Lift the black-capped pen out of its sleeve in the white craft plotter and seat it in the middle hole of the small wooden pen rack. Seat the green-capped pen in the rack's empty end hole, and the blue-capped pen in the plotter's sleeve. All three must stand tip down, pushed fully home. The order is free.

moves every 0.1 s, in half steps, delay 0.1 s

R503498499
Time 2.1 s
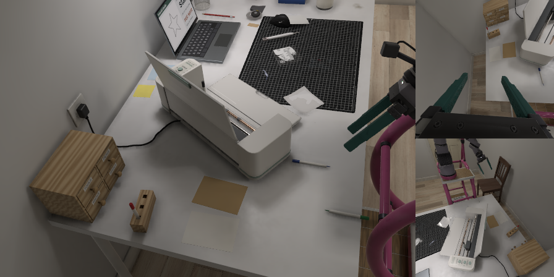C547 R551645373432573492535542584080e634524427

R501506498501500498500
R499520496501498496500
R496546492502498492500
R495570488506496487500
R495588488507496483500
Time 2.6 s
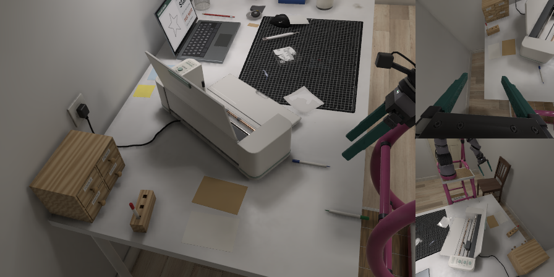C547 R551652372436576492536539585080e625526428

R499596489507494483500
R501600492508494482500
R504602495508494482489
R509602499506496483500
R514602502506494483480
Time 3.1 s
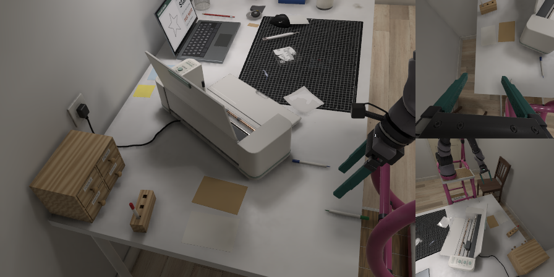C547 R550679370450586495536526589080e589541426

R518600508508494482500e412576486
R524598512508494482489
R534596519506496481500
R542594526506496481490
R548588532507494483500
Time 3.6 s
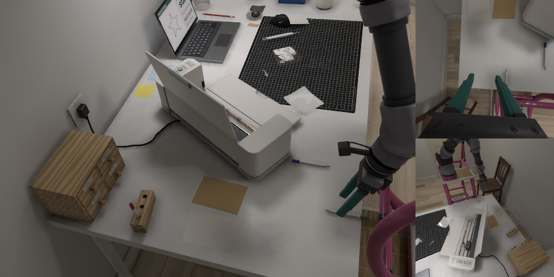C547 R557707373465594499536514592041e567562422

R553582536507494483500
R555574539507496483500
R555566539505496485500
R548554534504496489500e467560506
R537542529505498491500e475548507
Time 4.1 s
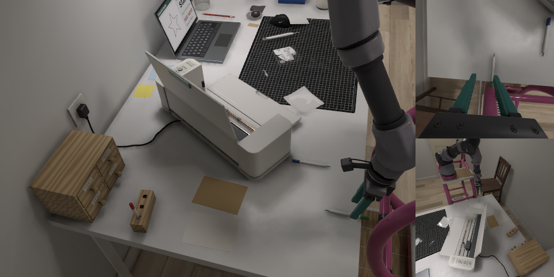C547 R570728383479598504533503594040e554580420

R526526517502498492500
R516514509501498496500
R509506505
hold
hold
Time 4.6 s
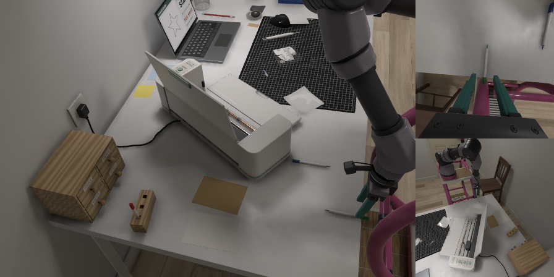C547 R575733387483598505531500595040e550588421

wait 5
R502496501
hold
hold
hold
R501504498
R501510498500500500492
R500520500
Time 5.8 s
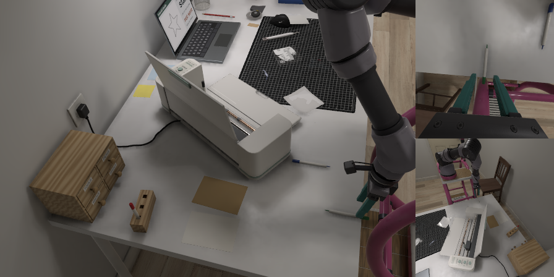C547 R575733387483598505531500595040e550589421

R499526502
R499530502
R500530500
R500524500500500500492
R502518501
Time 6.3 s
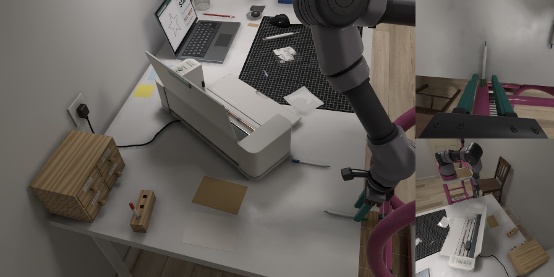C547 R575741387483598505531500595032e547596420

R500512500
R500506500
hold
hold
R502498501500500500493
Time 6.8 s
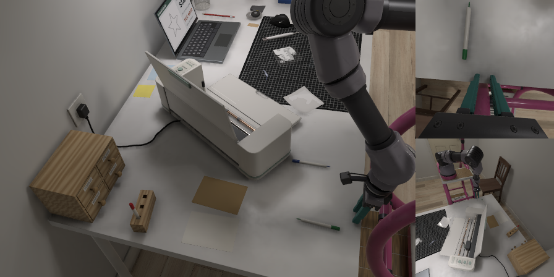C547 R575744387484599505531500595024e546600419

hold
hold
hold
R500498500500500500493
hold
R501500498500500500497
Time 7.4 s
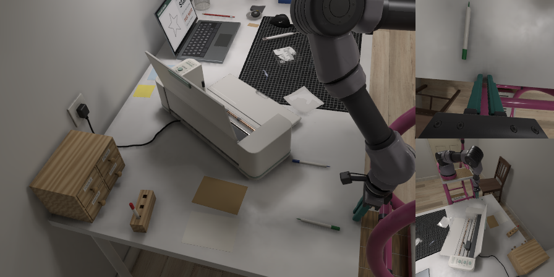C547 R575744387484599505531500595010e546600420

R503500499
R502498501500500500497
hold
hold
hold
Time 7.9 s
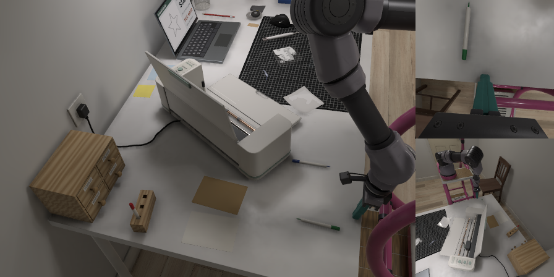C547 R575744387484599505531500595000e546600420

R503492499
R501482498502500501540
R490472497501500503500
R479466493501502504500
R461466490501502509500
R448472485505502512500
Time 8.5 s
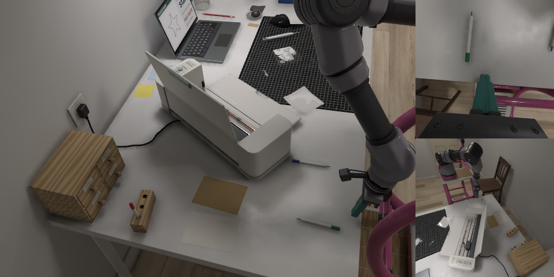C547 R572739387482598506532500595013e548594419

R440480483506504513500
R441486481505504512500
R451492484505504512500
R460496487505502512500
R475498492503502509500
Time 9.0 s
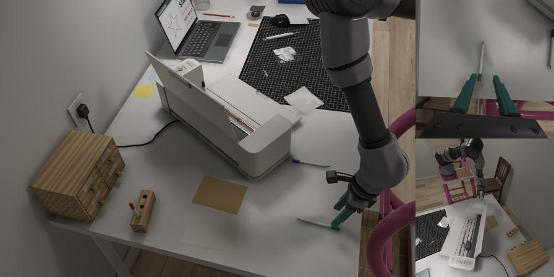C547 R557734382472595511535500594040e551588414

R487498496
hold
hold
hold
hold
hold
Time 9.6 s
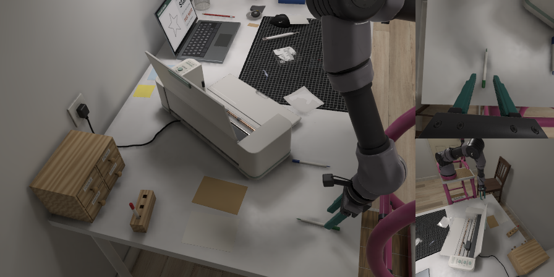C547 R554734381468594512536500593040e552588412

R500506500499500502497
R500514500499500502493
R499524502
R497530501500500500493
R497530501e487534500
R499524502500500500497e489530501
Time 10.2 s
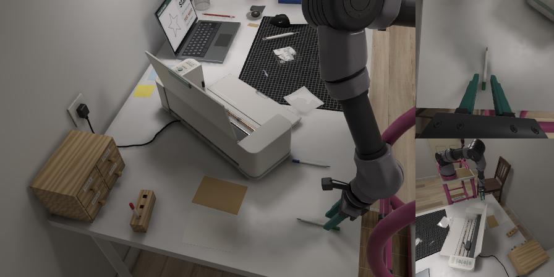C547 R553739381468594512536500593027e550593411

R500516500e494520500
R502510501e496512499
Re498506499
hold
hold
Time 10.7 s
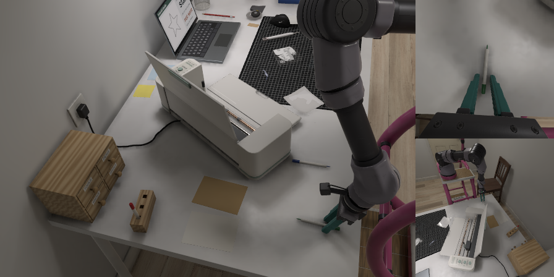C547 R553744382468594512536500593024e548598411

R501498498500500500493
hold
hold
R502498501
hold
R502498501500500500493
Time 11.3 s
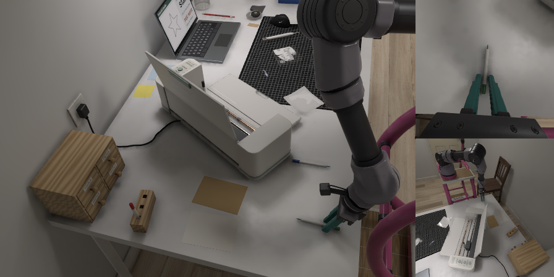C547 R553744381468594512536500593017e548598411

hold
R502498501500500500497
hold
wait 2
R501498498500500500497
R501498498500500500504
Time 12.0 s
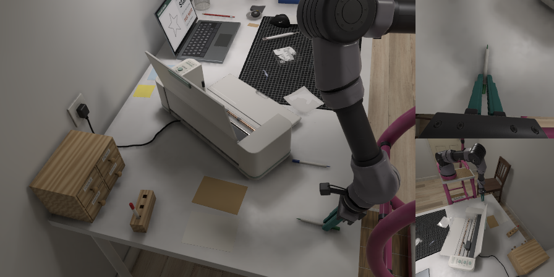C547 R553744382468594512536500593008e548598411

hold
R502498501
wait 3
R500490500
R499482502502498501500
R494476504506492500500
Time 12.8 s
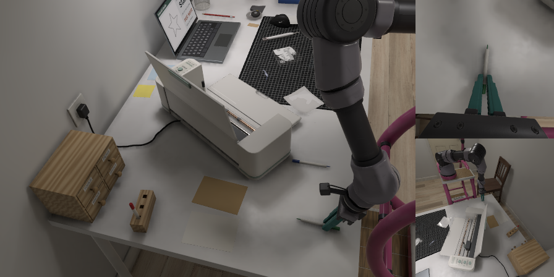C547 R552743381468594512536500593008e548597411

R484474510509488499500
R472476516515482499500
R462482521519474500500
R455488523521472499500
R451490528521472499500
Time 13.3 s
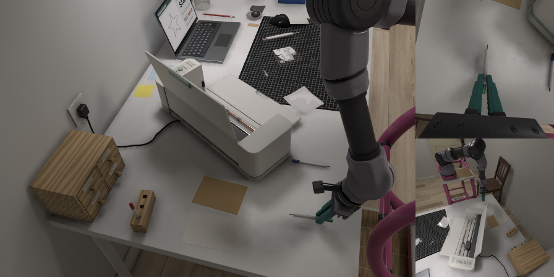C547 R547738385467593517522490597008e552589408

R450492530521470499500
R448492532521470499500e506494487
R446494531521472499500
R443494534523472499500
R443494534524472497500
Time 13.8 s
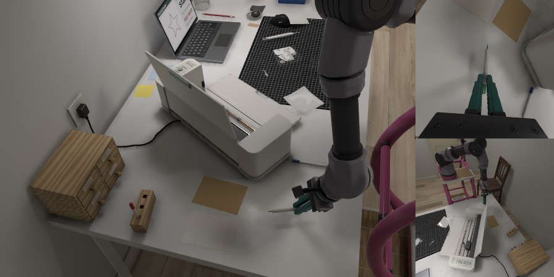C547 R532737393463589526495470595008e554587403

R443494534522472497500
R442494536522472497500
R443494534522472497500
R441492533522472497500
R440492535522472497500
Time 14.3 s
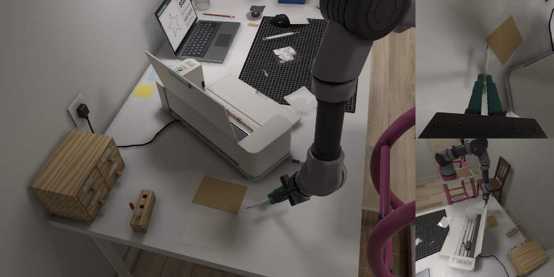C547 R516736402458584534470452582008e555587399

R438490535524472497500e498512493
R439488533524472497500
R442486532524472497500
R442486530522472497500
R440486529522474497500
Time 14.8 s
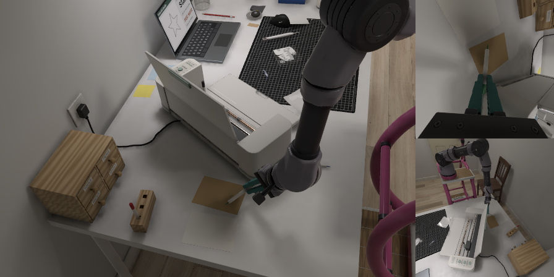C547 R499734411451578539449438559008e555590396

R441484527524474497500
R441482525524472497500
R442480523525472495500
R441480521527472496500
R441478519527474496500
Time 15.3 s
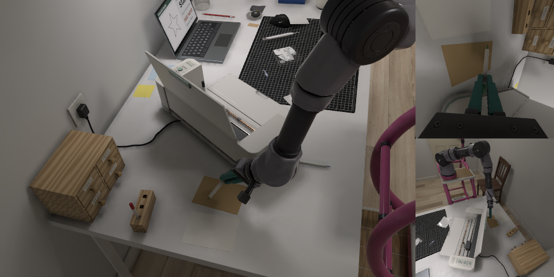C547 R483730418444571542434430529008e555594393

R444476518525474495500
R445476516525474495500e497516495
R446476512527474496500e496518492
R446474510527476496500
R446472506527476496500
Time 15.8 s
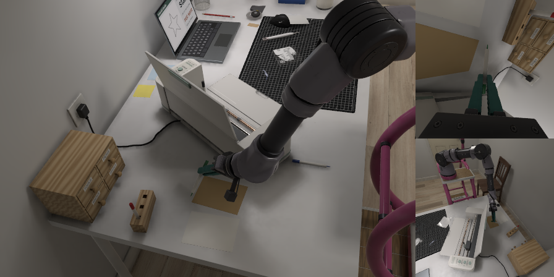C547 R467725423436563544428431495008e554599389

R446472504527474496500
R449472501527474496500
R451474501527476496500e504526476
R453474497527476496500e510534463
R452472493528476498500e512538458
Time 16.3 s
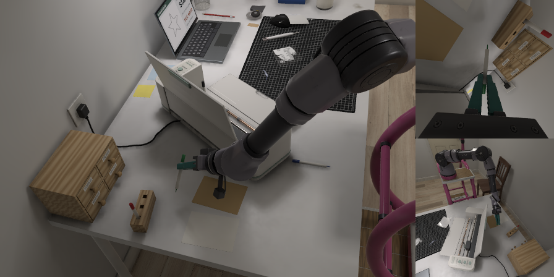C547 R452718424429555543430439462008e555605385

R454474492528478497500e513542458
R455474490528478497500e513546460
R458474487528478497500e515550459
R461478485528476497500e517556459
R462478481528476497500e515558465
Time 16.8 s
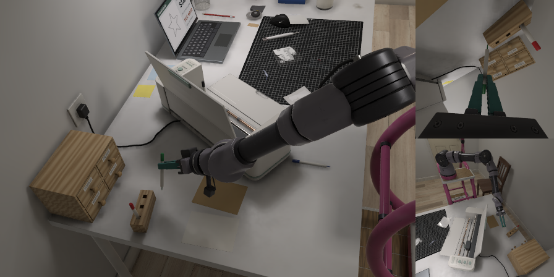C547 R440712421422547540439456434008e558616374

R462480480530478497500e512554475
R465482478530478497500e511552480
R469486478528478498500e509550484
R472488476528480498500
R474492475530480499500
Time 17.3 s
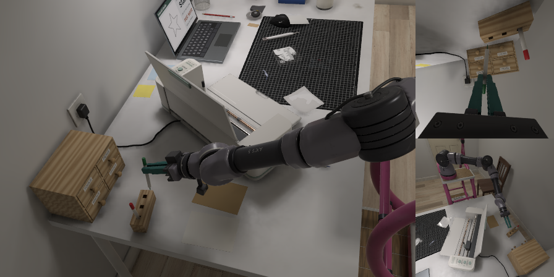C547 R429708416415540535455479413008e562631367

R480500477528482498500
R485508482521486499500e504542499
R491514489513490500500e504540499
R497518495506494500500
R499514497
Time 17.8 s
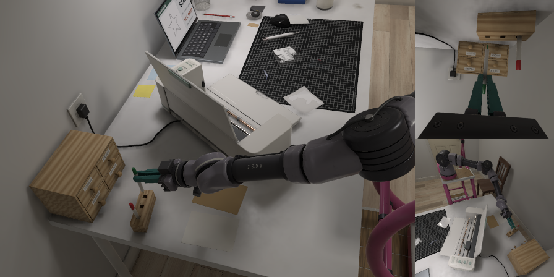C547 R424709410411535530468499405008e563642366

R501508498
hold
hold
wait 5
R503494503
hold
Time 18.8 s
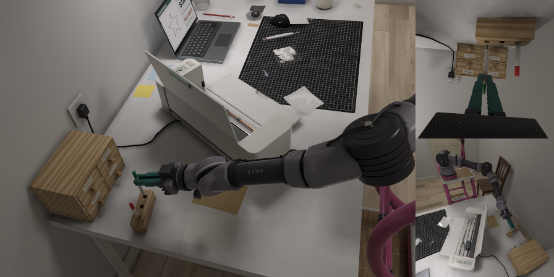C547 R424712410411534529469500405008e563646366

hold
hold
R502498501
R502500501
R503504503
R503506503
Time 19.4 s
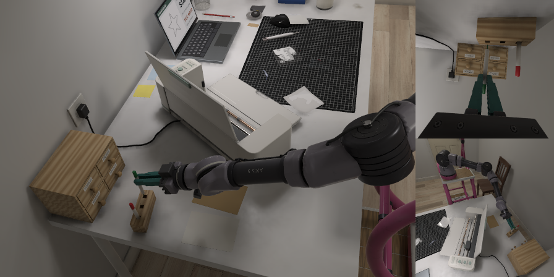C547 R424712410411534529469500405008e563645366

R503510503502500501500
R502512501
R503514499
R503514499
R502510501
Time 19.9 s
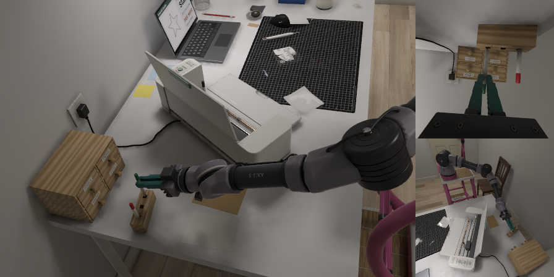C547 R424716411411534530469501405008e564650366

hold
R502504501
hold
hold
R502500501
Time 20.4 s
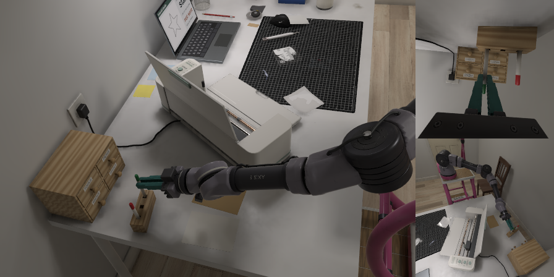C547 R424717411411533530469501405008e564652367

R502498501
R502492501
R502486501
R502484501
R502488501
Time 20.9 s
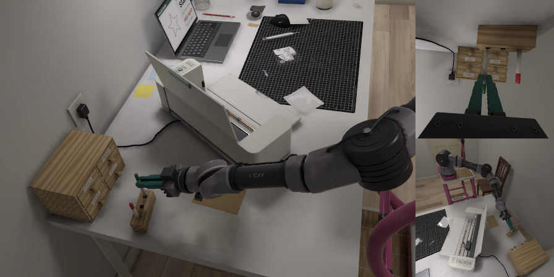C547 R424715411411534530469501405008e564650366

R502492501
hold
hold
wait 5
R501498498499500502500
R501502498
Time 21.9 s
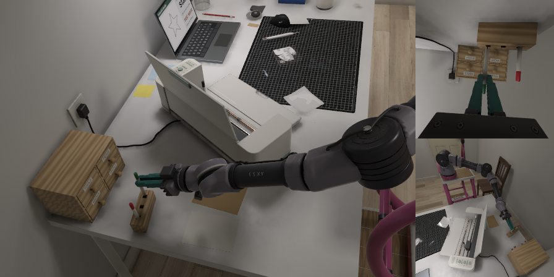C547 R424715411411534530469501405008e564649366

R503506499
R502506501
R502508501
R502506501
R502504501
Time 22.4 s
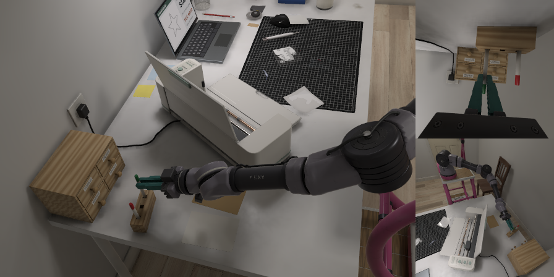C547 R424717410411533530469500405008e564652367

hold
hold
hold
R502500501
R502506501
R502514501
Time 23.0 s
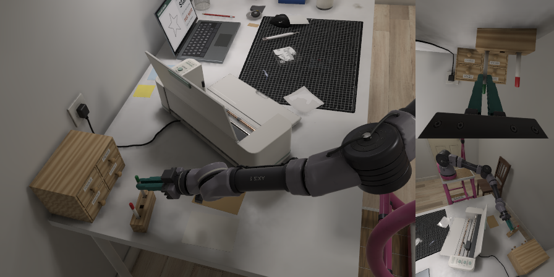C547 R424718410411533530469500405008e564653367

R502518501
R502520501
R503516499
R503510499
hold
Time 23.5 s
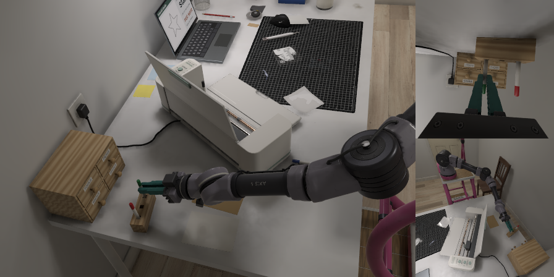C547 R424723410411533530469500405008e565660368

R502500501
hold
hold
R502498501500500500510
R502498501500500500506
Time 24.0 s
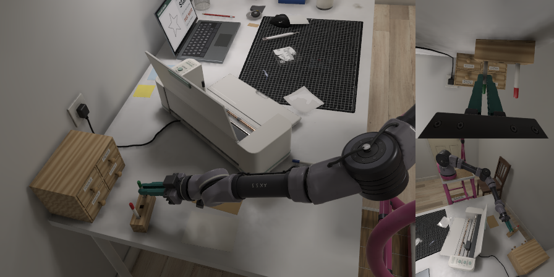C547 R424724410410533530469500405008e566661368

hold
hold
hold
R506490500
R513484498
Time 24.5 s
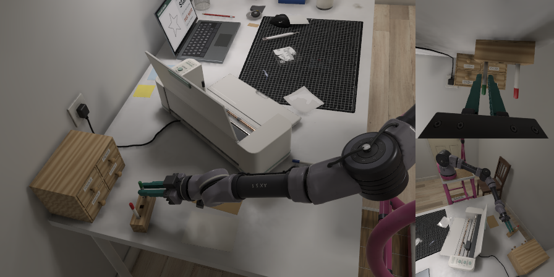C547 R424724410410533530469500405014e566662368

R523476493
R528472490
R526474492
R518482495
R511490499
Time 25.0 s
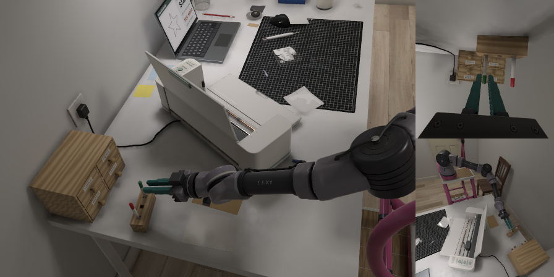C547 R430719408410533530469500405014e567651363

hold
hold
hold
R506484506496502499500
R512470514490504499500
R520450523482508496500
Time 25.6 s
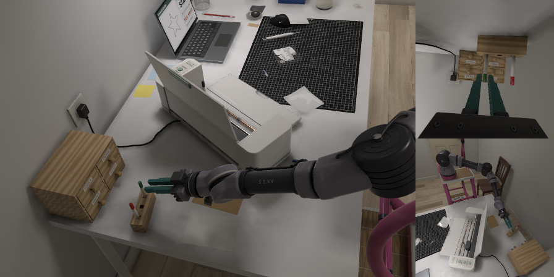C547 R430717409411534530468499405014e567648362

R528434532475512494500
R530420537468514494500
R531416541466516493500
R530416543466514493500
R530416545468514494500
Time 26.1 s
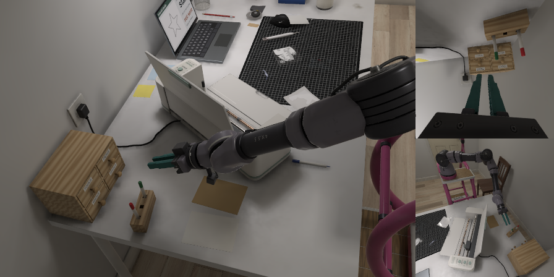C547 R437700417416544530458479412014e562612370

R528418549468516494500
R529422547467516491500e507374601
R528426551467514491500e511380615
R528426551466514493500e518396613
R528432551466514493500
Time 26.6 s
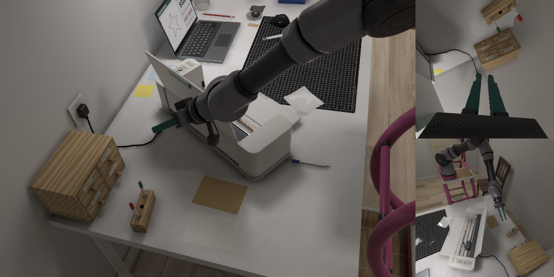C547 R444679430422558526445458428014e563577394

R526436550466514493503
R525444552466514493500
R525448552466514493504
R526456555468514494500
R526462555468514494506
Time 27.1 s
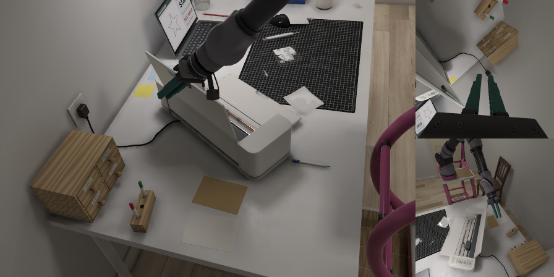C547 R451664444429568516434442452014e570558420

R525470554466514493500e525474579
R525474554466514493500e522480574
R525482552466514493500
R526488555468514494505
R526498555466514493500
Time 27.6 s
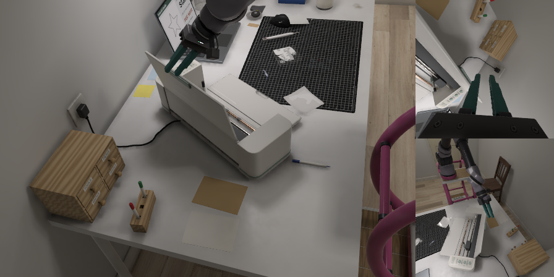C547 R457657459435575504425436481020e576551441

R524504556466514493500
R524510556468514494500
R525518554468514494504
R525526554466514493500
R525532554466514495500
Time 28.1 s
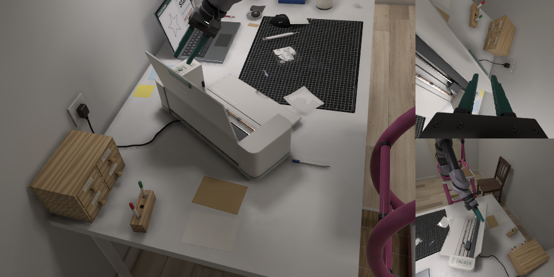C547 R463659474439578489421440510029e579553459

R525538552468514496500
R523542552468516494504
R521548551468516494500
R521554551468514494500
R521558551466514493500
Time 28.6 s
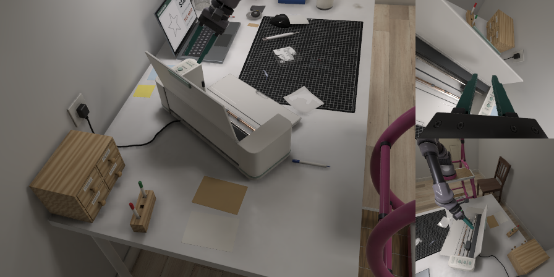C547 R469670489440576474422452539033e579562478

R518560548466514495505
R517564545468514496500
R518564543468514494500
R516564541468514494500
R513562538468516496500e507580563
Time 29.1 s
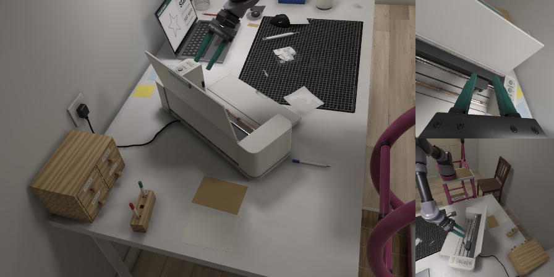C547 R474688502440569459426472561038e578580496

R510560535470514497500
R509554530472514495500
R508542521476512496500
R507530517480510496500
R505520512486506498500
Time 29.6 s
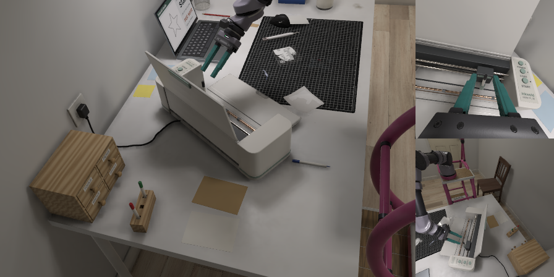C547 R476704511437560450434494575038e579599509

R501510504492504499500
R501502503
hold
hold
hold
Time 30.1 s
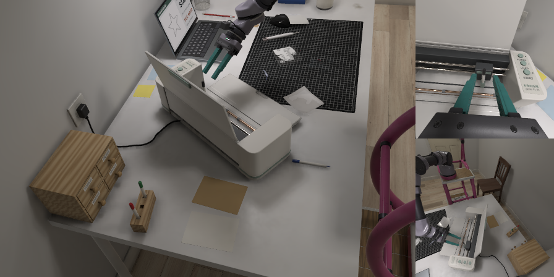C547 R477707514436557448436500577038e579605511

hold
hold
R501498496
R500498494
hold
hold
R501496498
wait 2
R496500492
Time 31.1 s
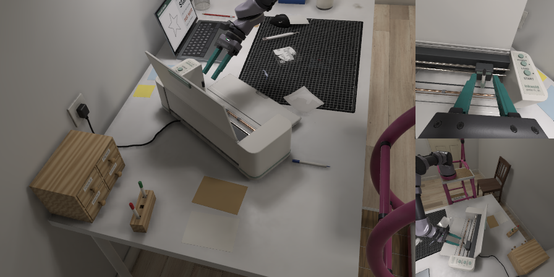C547 R476707513436557448436500577038e579604511

R491504489500500500493
R485512482
R481516479
R480518477
R481514481
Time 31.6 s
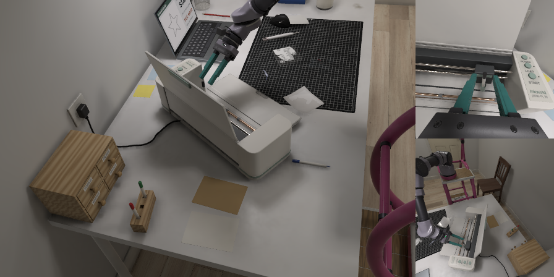C547 R473710509437557447436500577034e576607510

R485508487500500500493
R493506489
R498502493
hold
hold
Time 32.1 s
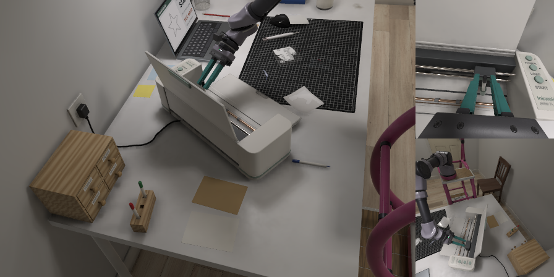C547 R470713507437557447436500577024e574611508

R501496498502500501493
hold
R503496499500500500493
hold
R501496496500500500496
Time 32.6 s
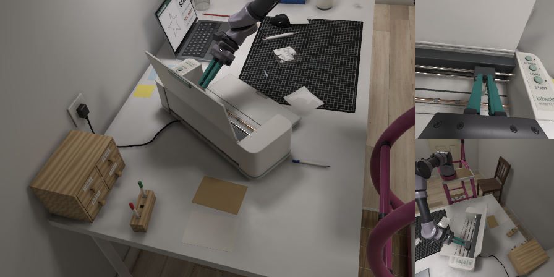C547 R470713507437557447436500577010e574610508

R501496496
hold
hold
R501496498500500500497
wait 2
R501492496
R501482496
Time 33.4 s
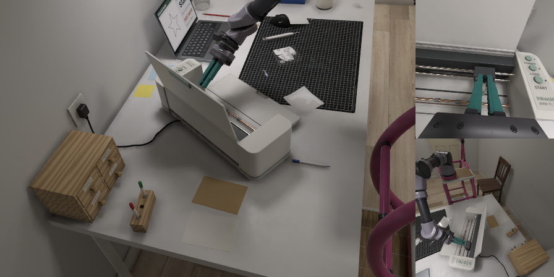C547 R470713507437557447436500577008e574610508

R501466498
R503452497
R504436495
R503424490500502500500
R504414482500506500500e523426488
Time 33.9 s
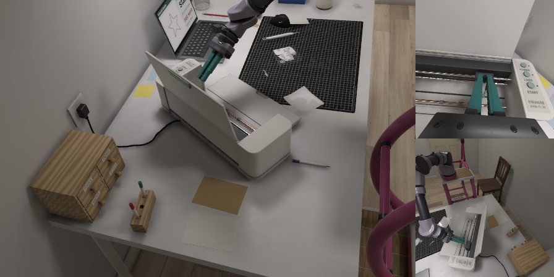C547 R470703507437557447436500577008e575602507

R504404474500508500500
R505400466500510500500
R502398461500510500500
R499398458500510500500
R498400455500512500500
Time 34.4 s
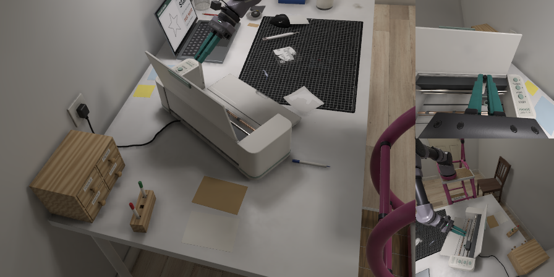C547 R471679500433557453443500582008e582580500

R495404450500512500500
R494406448500512500500
R492408441500512500500
R489412436500512500500
R485422428500514500500
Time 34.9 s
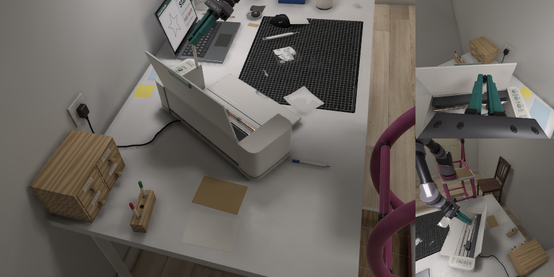C547 R469653487428557461452500588008e589559486

R479430422500516500500e518452443
R475442414500516500500
R473460409502516501500
R468478404502518501500
R466494405499518502500
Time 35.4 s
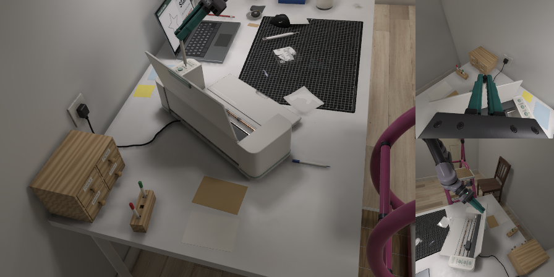C547 R463637466423557471465500594008e592547470

R469510414500516500500
R473524426501514498500e467506447
R473530426500512500500e457502406
R470536425499512502500
R466544424501514503500
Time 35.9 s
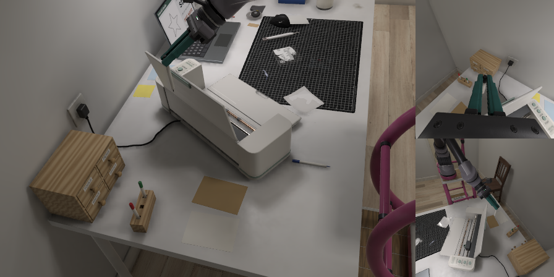C547 R454642444420557482479501598008e584548456

R465554426502514501500
R465560426502514501500
R463564431500516500500
R463568431499514502500
R461572437501514503500
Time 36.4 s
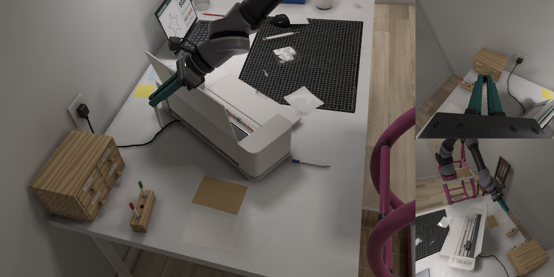C547 R445657424418557492491500600008e570557424

R463574440502514501500
R461578443500514500500
R459580451499514502500
R456582454499514502500
R456582461500514500500
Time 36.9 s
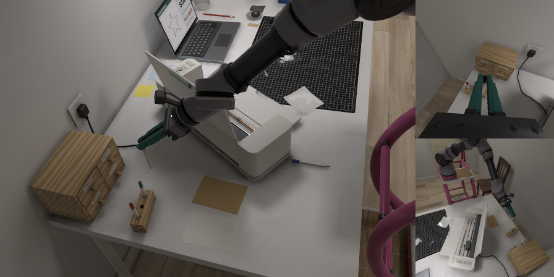C547 R434678409418557502503500600008e560580397

R456582473500514500500
R462574481499514502500
R470564490501510503500
R478552497501506503500
R487540502500504500500
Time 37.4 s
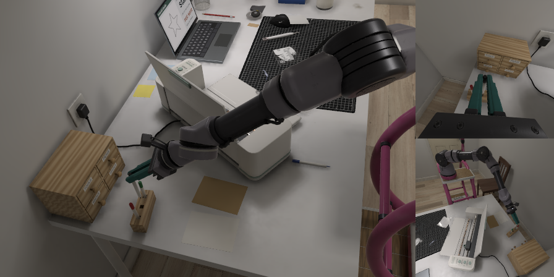C547 R422699401418557512514500599008e554608384

R496528501
R501514503
R504506501
R502500501
hold
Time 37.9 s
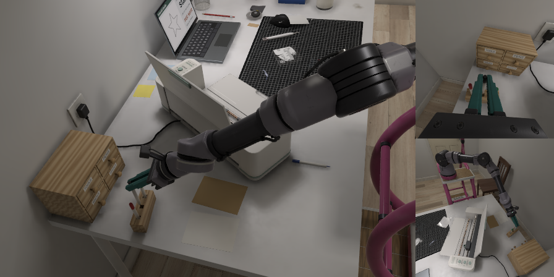C547 R421707401419557513516500599008e553617383

R502496501
hold
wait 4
R503496503
hold
hold
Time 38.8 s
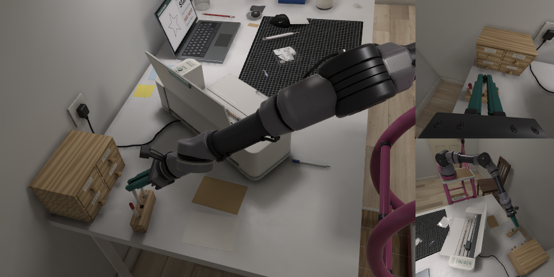C547 R421707402419557513516500599008e553617383

hold
R503498499
R503502499
R504506501
R503508503
R504512501
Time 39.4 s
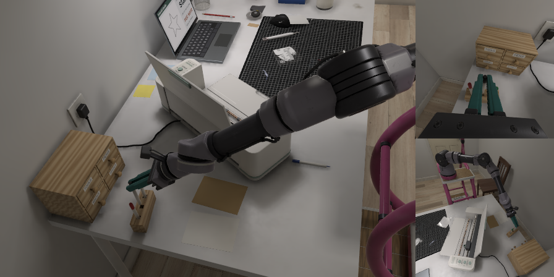C547 R421708402419557513516500599008e553618383

R502514501
R502514501
R502510501
R504508501
hold
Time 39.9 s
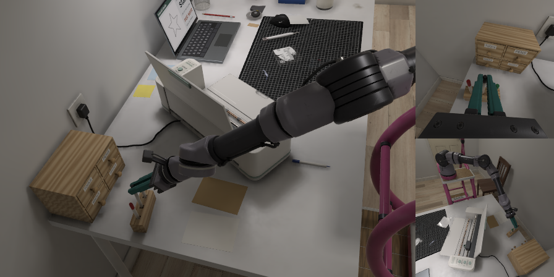C547 R421712402419557513516500599008e553621383

R502500501
hold
hold
hold
R502500501
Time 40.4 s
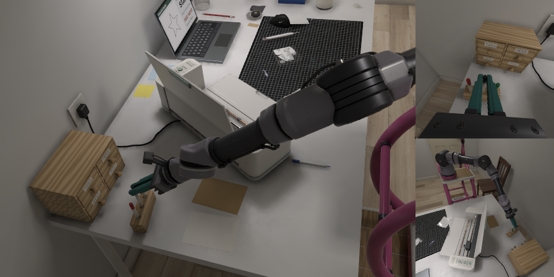C547 R421713402419557513516500599008e553622382

R502506501
R502514501
R502518501
R503518499
R503516499
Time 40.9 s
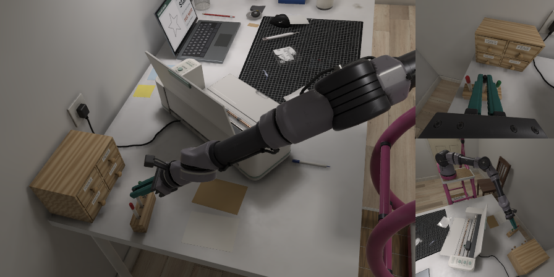C547 R421717402419557513516500599008e552625382

R502508501
R502502501
R502500501
hold
hold
R502500501500500500506
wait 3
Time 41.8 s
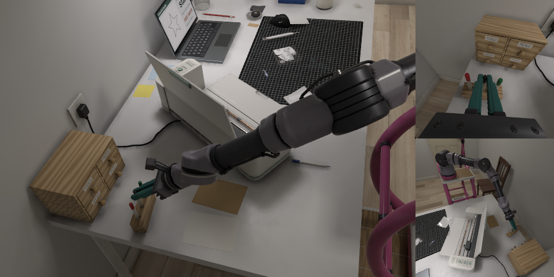C547 R421719402419557513516500599008e552628382

hold
hold
R506492500
R511488497
R518480495
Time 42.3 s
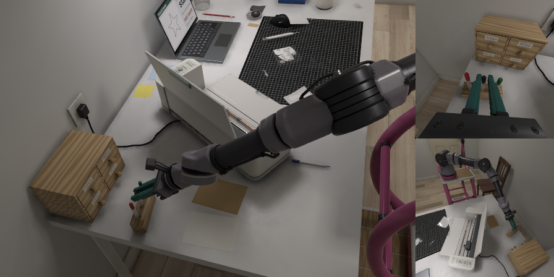C547 R421719402419557513516500599014e552628382

R527472496e511460485
R529472495e513458485
R522478497e510470489
R515486500e506484494
Re503492497
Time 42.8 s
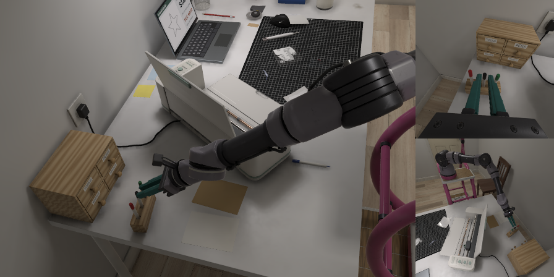C547 R427714401419557513516500599014e555619378

hold
hold
R516498501499502497500
R535502501498502493500
R561506501497502489500
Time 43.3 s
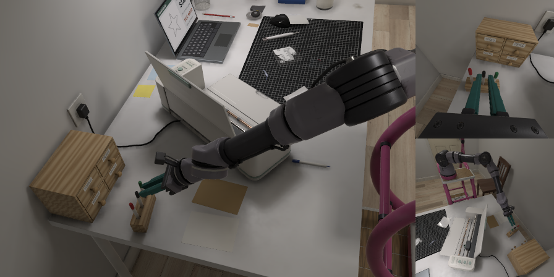C547 R430714401420558513517500599014e556617378

R584510502497502484500
R598512502495502482500
R604512504494504479500
R608514503494504479500e517430514
R611514502495504477500e515434518
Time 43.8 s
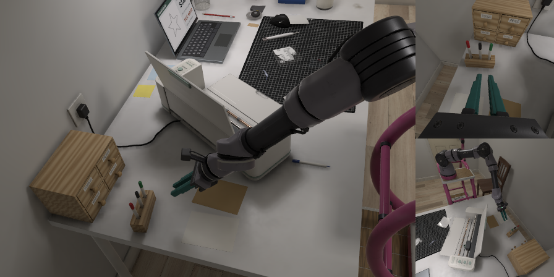C547 R453717402430570513519501598014e560602377

R612514505495504477500e515438519
R613514507495504477505
R613516509495504477500
R612516511495504477509
R611514515495504477500
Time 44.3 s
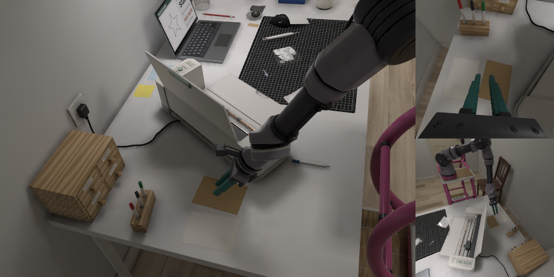C547 R483722403445583511522502597023e565586381

R608514518495502477504
R605514525495502477500
R603514531493504477504
R599514538493504477500
R595514545495504477504
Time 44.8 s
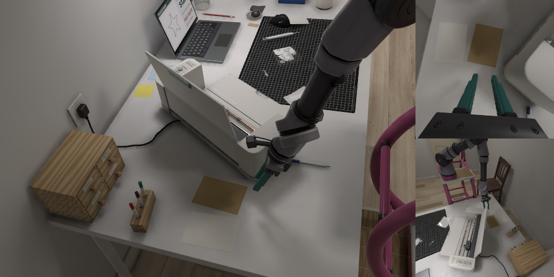C547 R511726409463593508526502597031e565576391

R591516550495504477500
R587516555495504477505
R583516562495504477500
R578516565493504477500
R570516564493504477500
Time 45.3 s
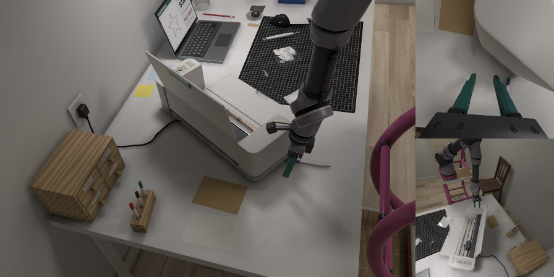C547 R534731424483598504529501596040e561572411

R559516559494502479500
R545514548497502482500
R533510536498502487500
R520506521498500493500
R511502512497500495500
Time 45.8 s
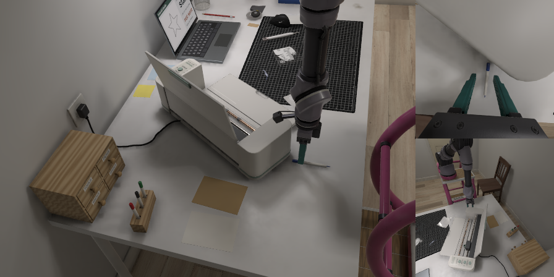C547 R546735437498600501531500595040e557574434

R505500504
hold
R503498499
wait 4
R501498498
R501500498
hold
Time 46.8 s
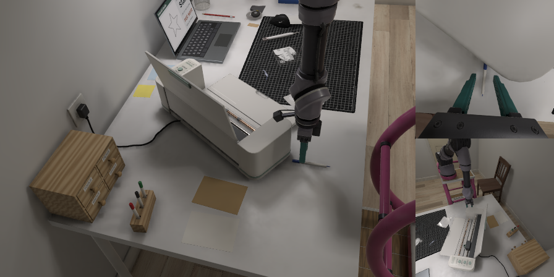C547 R547735438500600500531500595040e557575438

hold
hold
R501504498502500501497
R501512498502500501493
R501522498
R500530500500500500493
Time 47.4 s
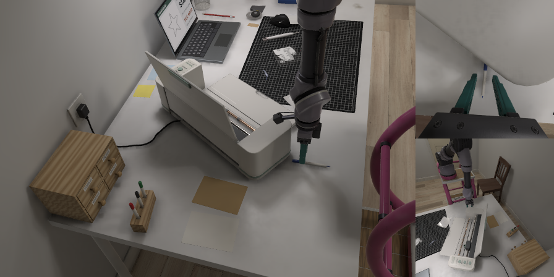C547 R547737438500600500531500595034e556576436

R501530498
R503526499500500500495
R503516499
R500508500
R500502500
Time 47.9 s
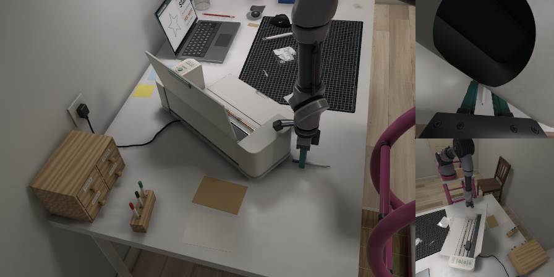C547 R547744438500600500531500595024e552583435

hold
R503498499500500500493
hold
R502498501499500502493
hold
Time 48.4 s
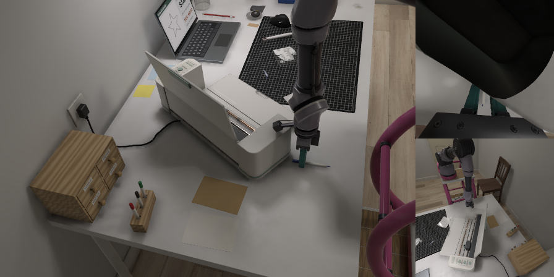C547 R547745438500600500531500595010e551584435

R502498501500500500497
R501498498
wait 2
R503498499500500500497
R502498501500500500504
hold
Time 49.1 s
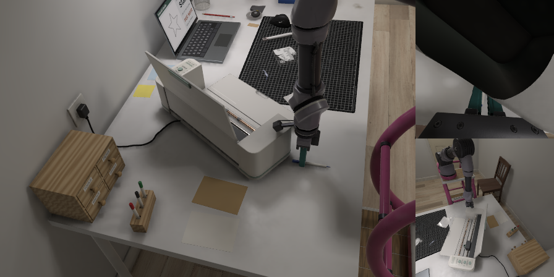C547 R547745438500600500531500595008e551584435

hold
R501498498
hold
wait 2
R502490501
R506482502499500502500
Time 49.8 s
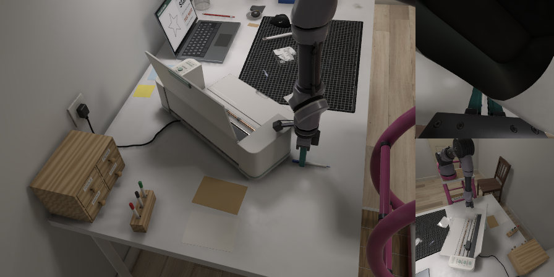C547 R547745438500600500531500595008e551584435

R513472513499498508500e513474513
R521466528500494515500
R525464546500492521500
R523466560498488527500
R512466567497488530500
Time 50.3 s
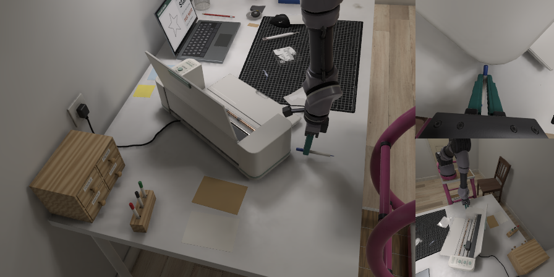C547 R551737446488599499527504596008e555577439

R497464568496488532500
R480464567497486535500
R468464567497486535500e530492590
R454464563496486532500e534492591
R445462560496486532500e534494583
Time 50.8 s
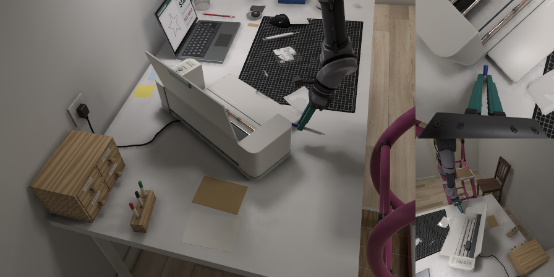C547 R547728464459591493512513598008e561574459

R436460555498488533500e532496571
R431460551498488533500
R426460548498486533500
R423460544495486534500
R421460542495486534500
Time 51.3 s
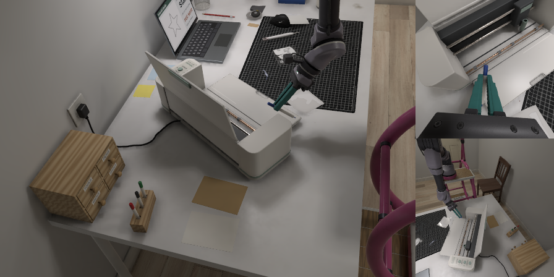C547 R528718479436575483494517598008e569573477

R419460541498488533500
R418462539498488533500
R417464536498488533500
R419466537497486535500
R421466536497486535500
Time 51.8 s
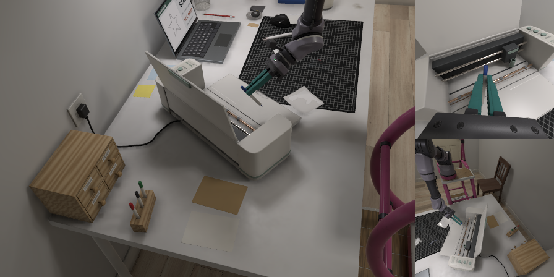C547 R505709490419552472477516596008e573580490

R424470539496488532500
R425472537496488532500
R428474536498488533500
R431476537498488533500
R436480534497488535500
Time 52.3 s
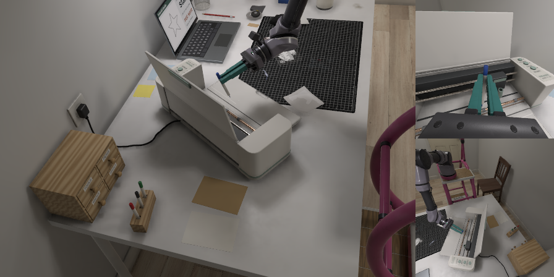C547 R485702500412525461462509592008e574595501

R443484534496488532500
R453492527497490528500
R464500520498492525500
R478510510500494515500
R491516503500498506500
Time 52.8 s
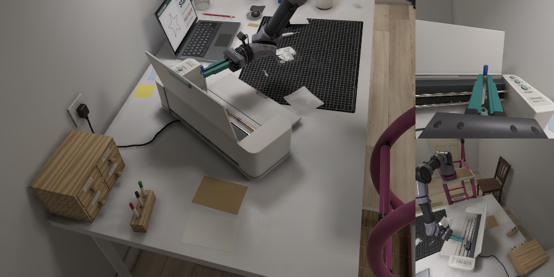C547 R471700508413501451451500587008e574617510

R498512499
R501506498499500502500
R501500498
hold
hold
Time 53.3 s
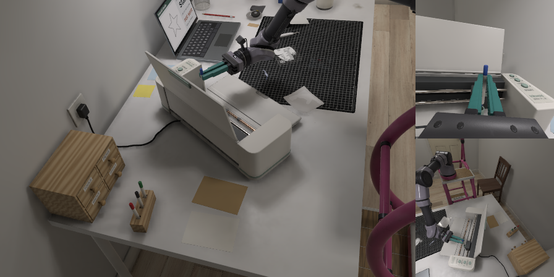C547 R471703508413500450450500587008e573624510

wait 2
R501500498
R501502496
R501508496
R501510496
R501514498
R501514498
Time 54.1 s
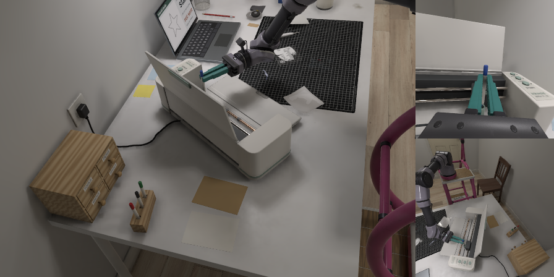C547 R471705508413500450450500587008e573626510

R501516496
R501516496
R501510498
R501504498
R503500499
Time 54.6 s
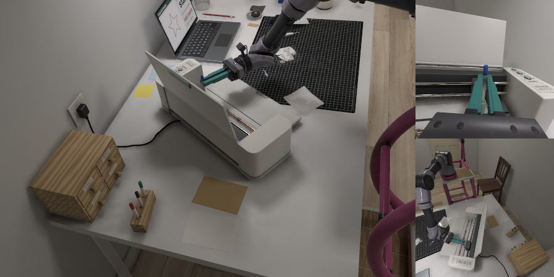C547 R470710508413500450450500587008e573630510

hold
hold
hold
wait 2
R501502498
R501508498
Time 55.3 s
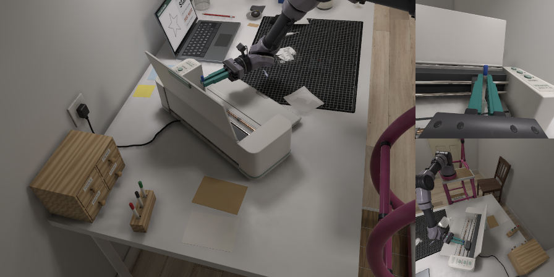C547 R471710508413500450450500587008e573630510

R501516496
R501518496
R501518498
R501516498
R501510498
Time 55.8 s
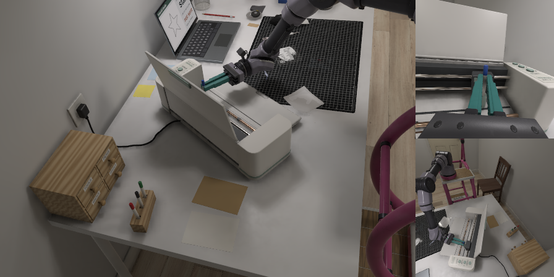C547 R471716508413500450450500587008e573635510

R501504498
hold
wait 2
R501498496500500500512
hold
hold
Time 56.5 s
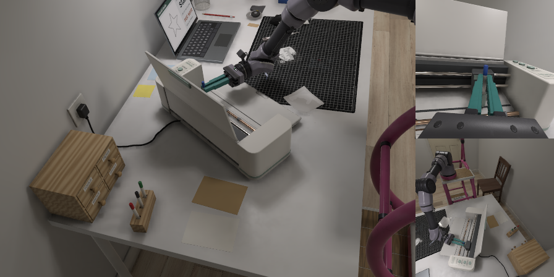C547 R470717508413499450450500587008e573637510

hold
hold
hold
R504494501
R510488503
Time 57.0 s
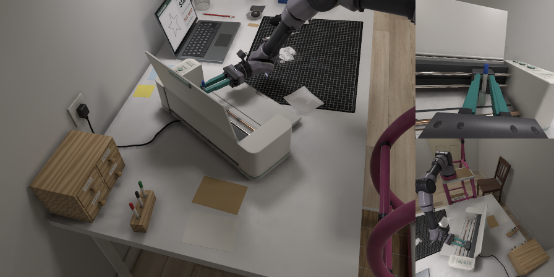C547 R470717508413499450450500587020e573637510

R518478508
R528466511
R536454518500500500505
R542446520
R543442522500500500511
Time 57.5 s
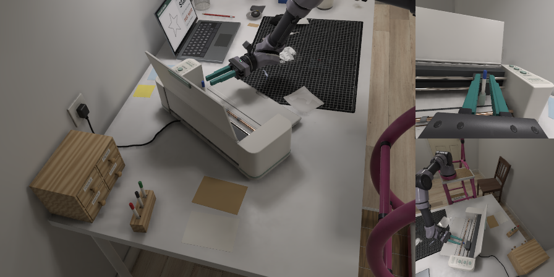C547 R477709512413499451451500587021e576630513

R542440520
R535450515e529452516
R522464509e522470511
R513480504
hold
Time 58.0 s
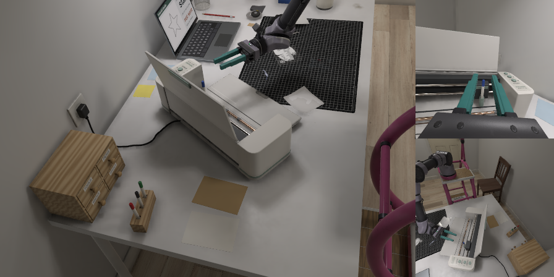C547 R486698517413500451451500587031e582616517

hold
hold
R501496498
hold
hold
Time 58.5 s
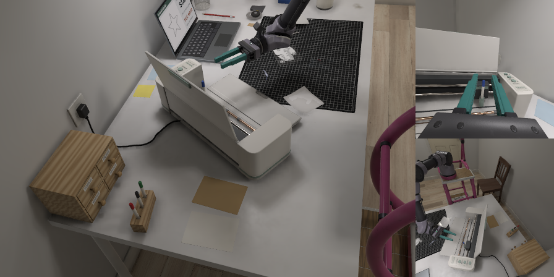C547 R486697517413499451451500587031e583615517

hold
hold
hold
hold
hold
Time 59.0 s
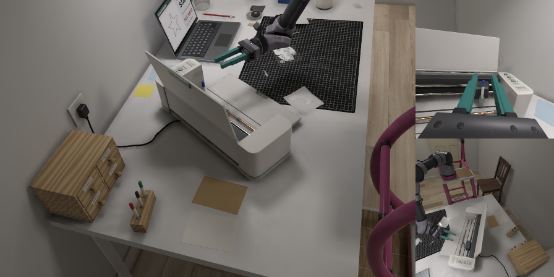C547 R486697517413499451451500587031e583615517

done
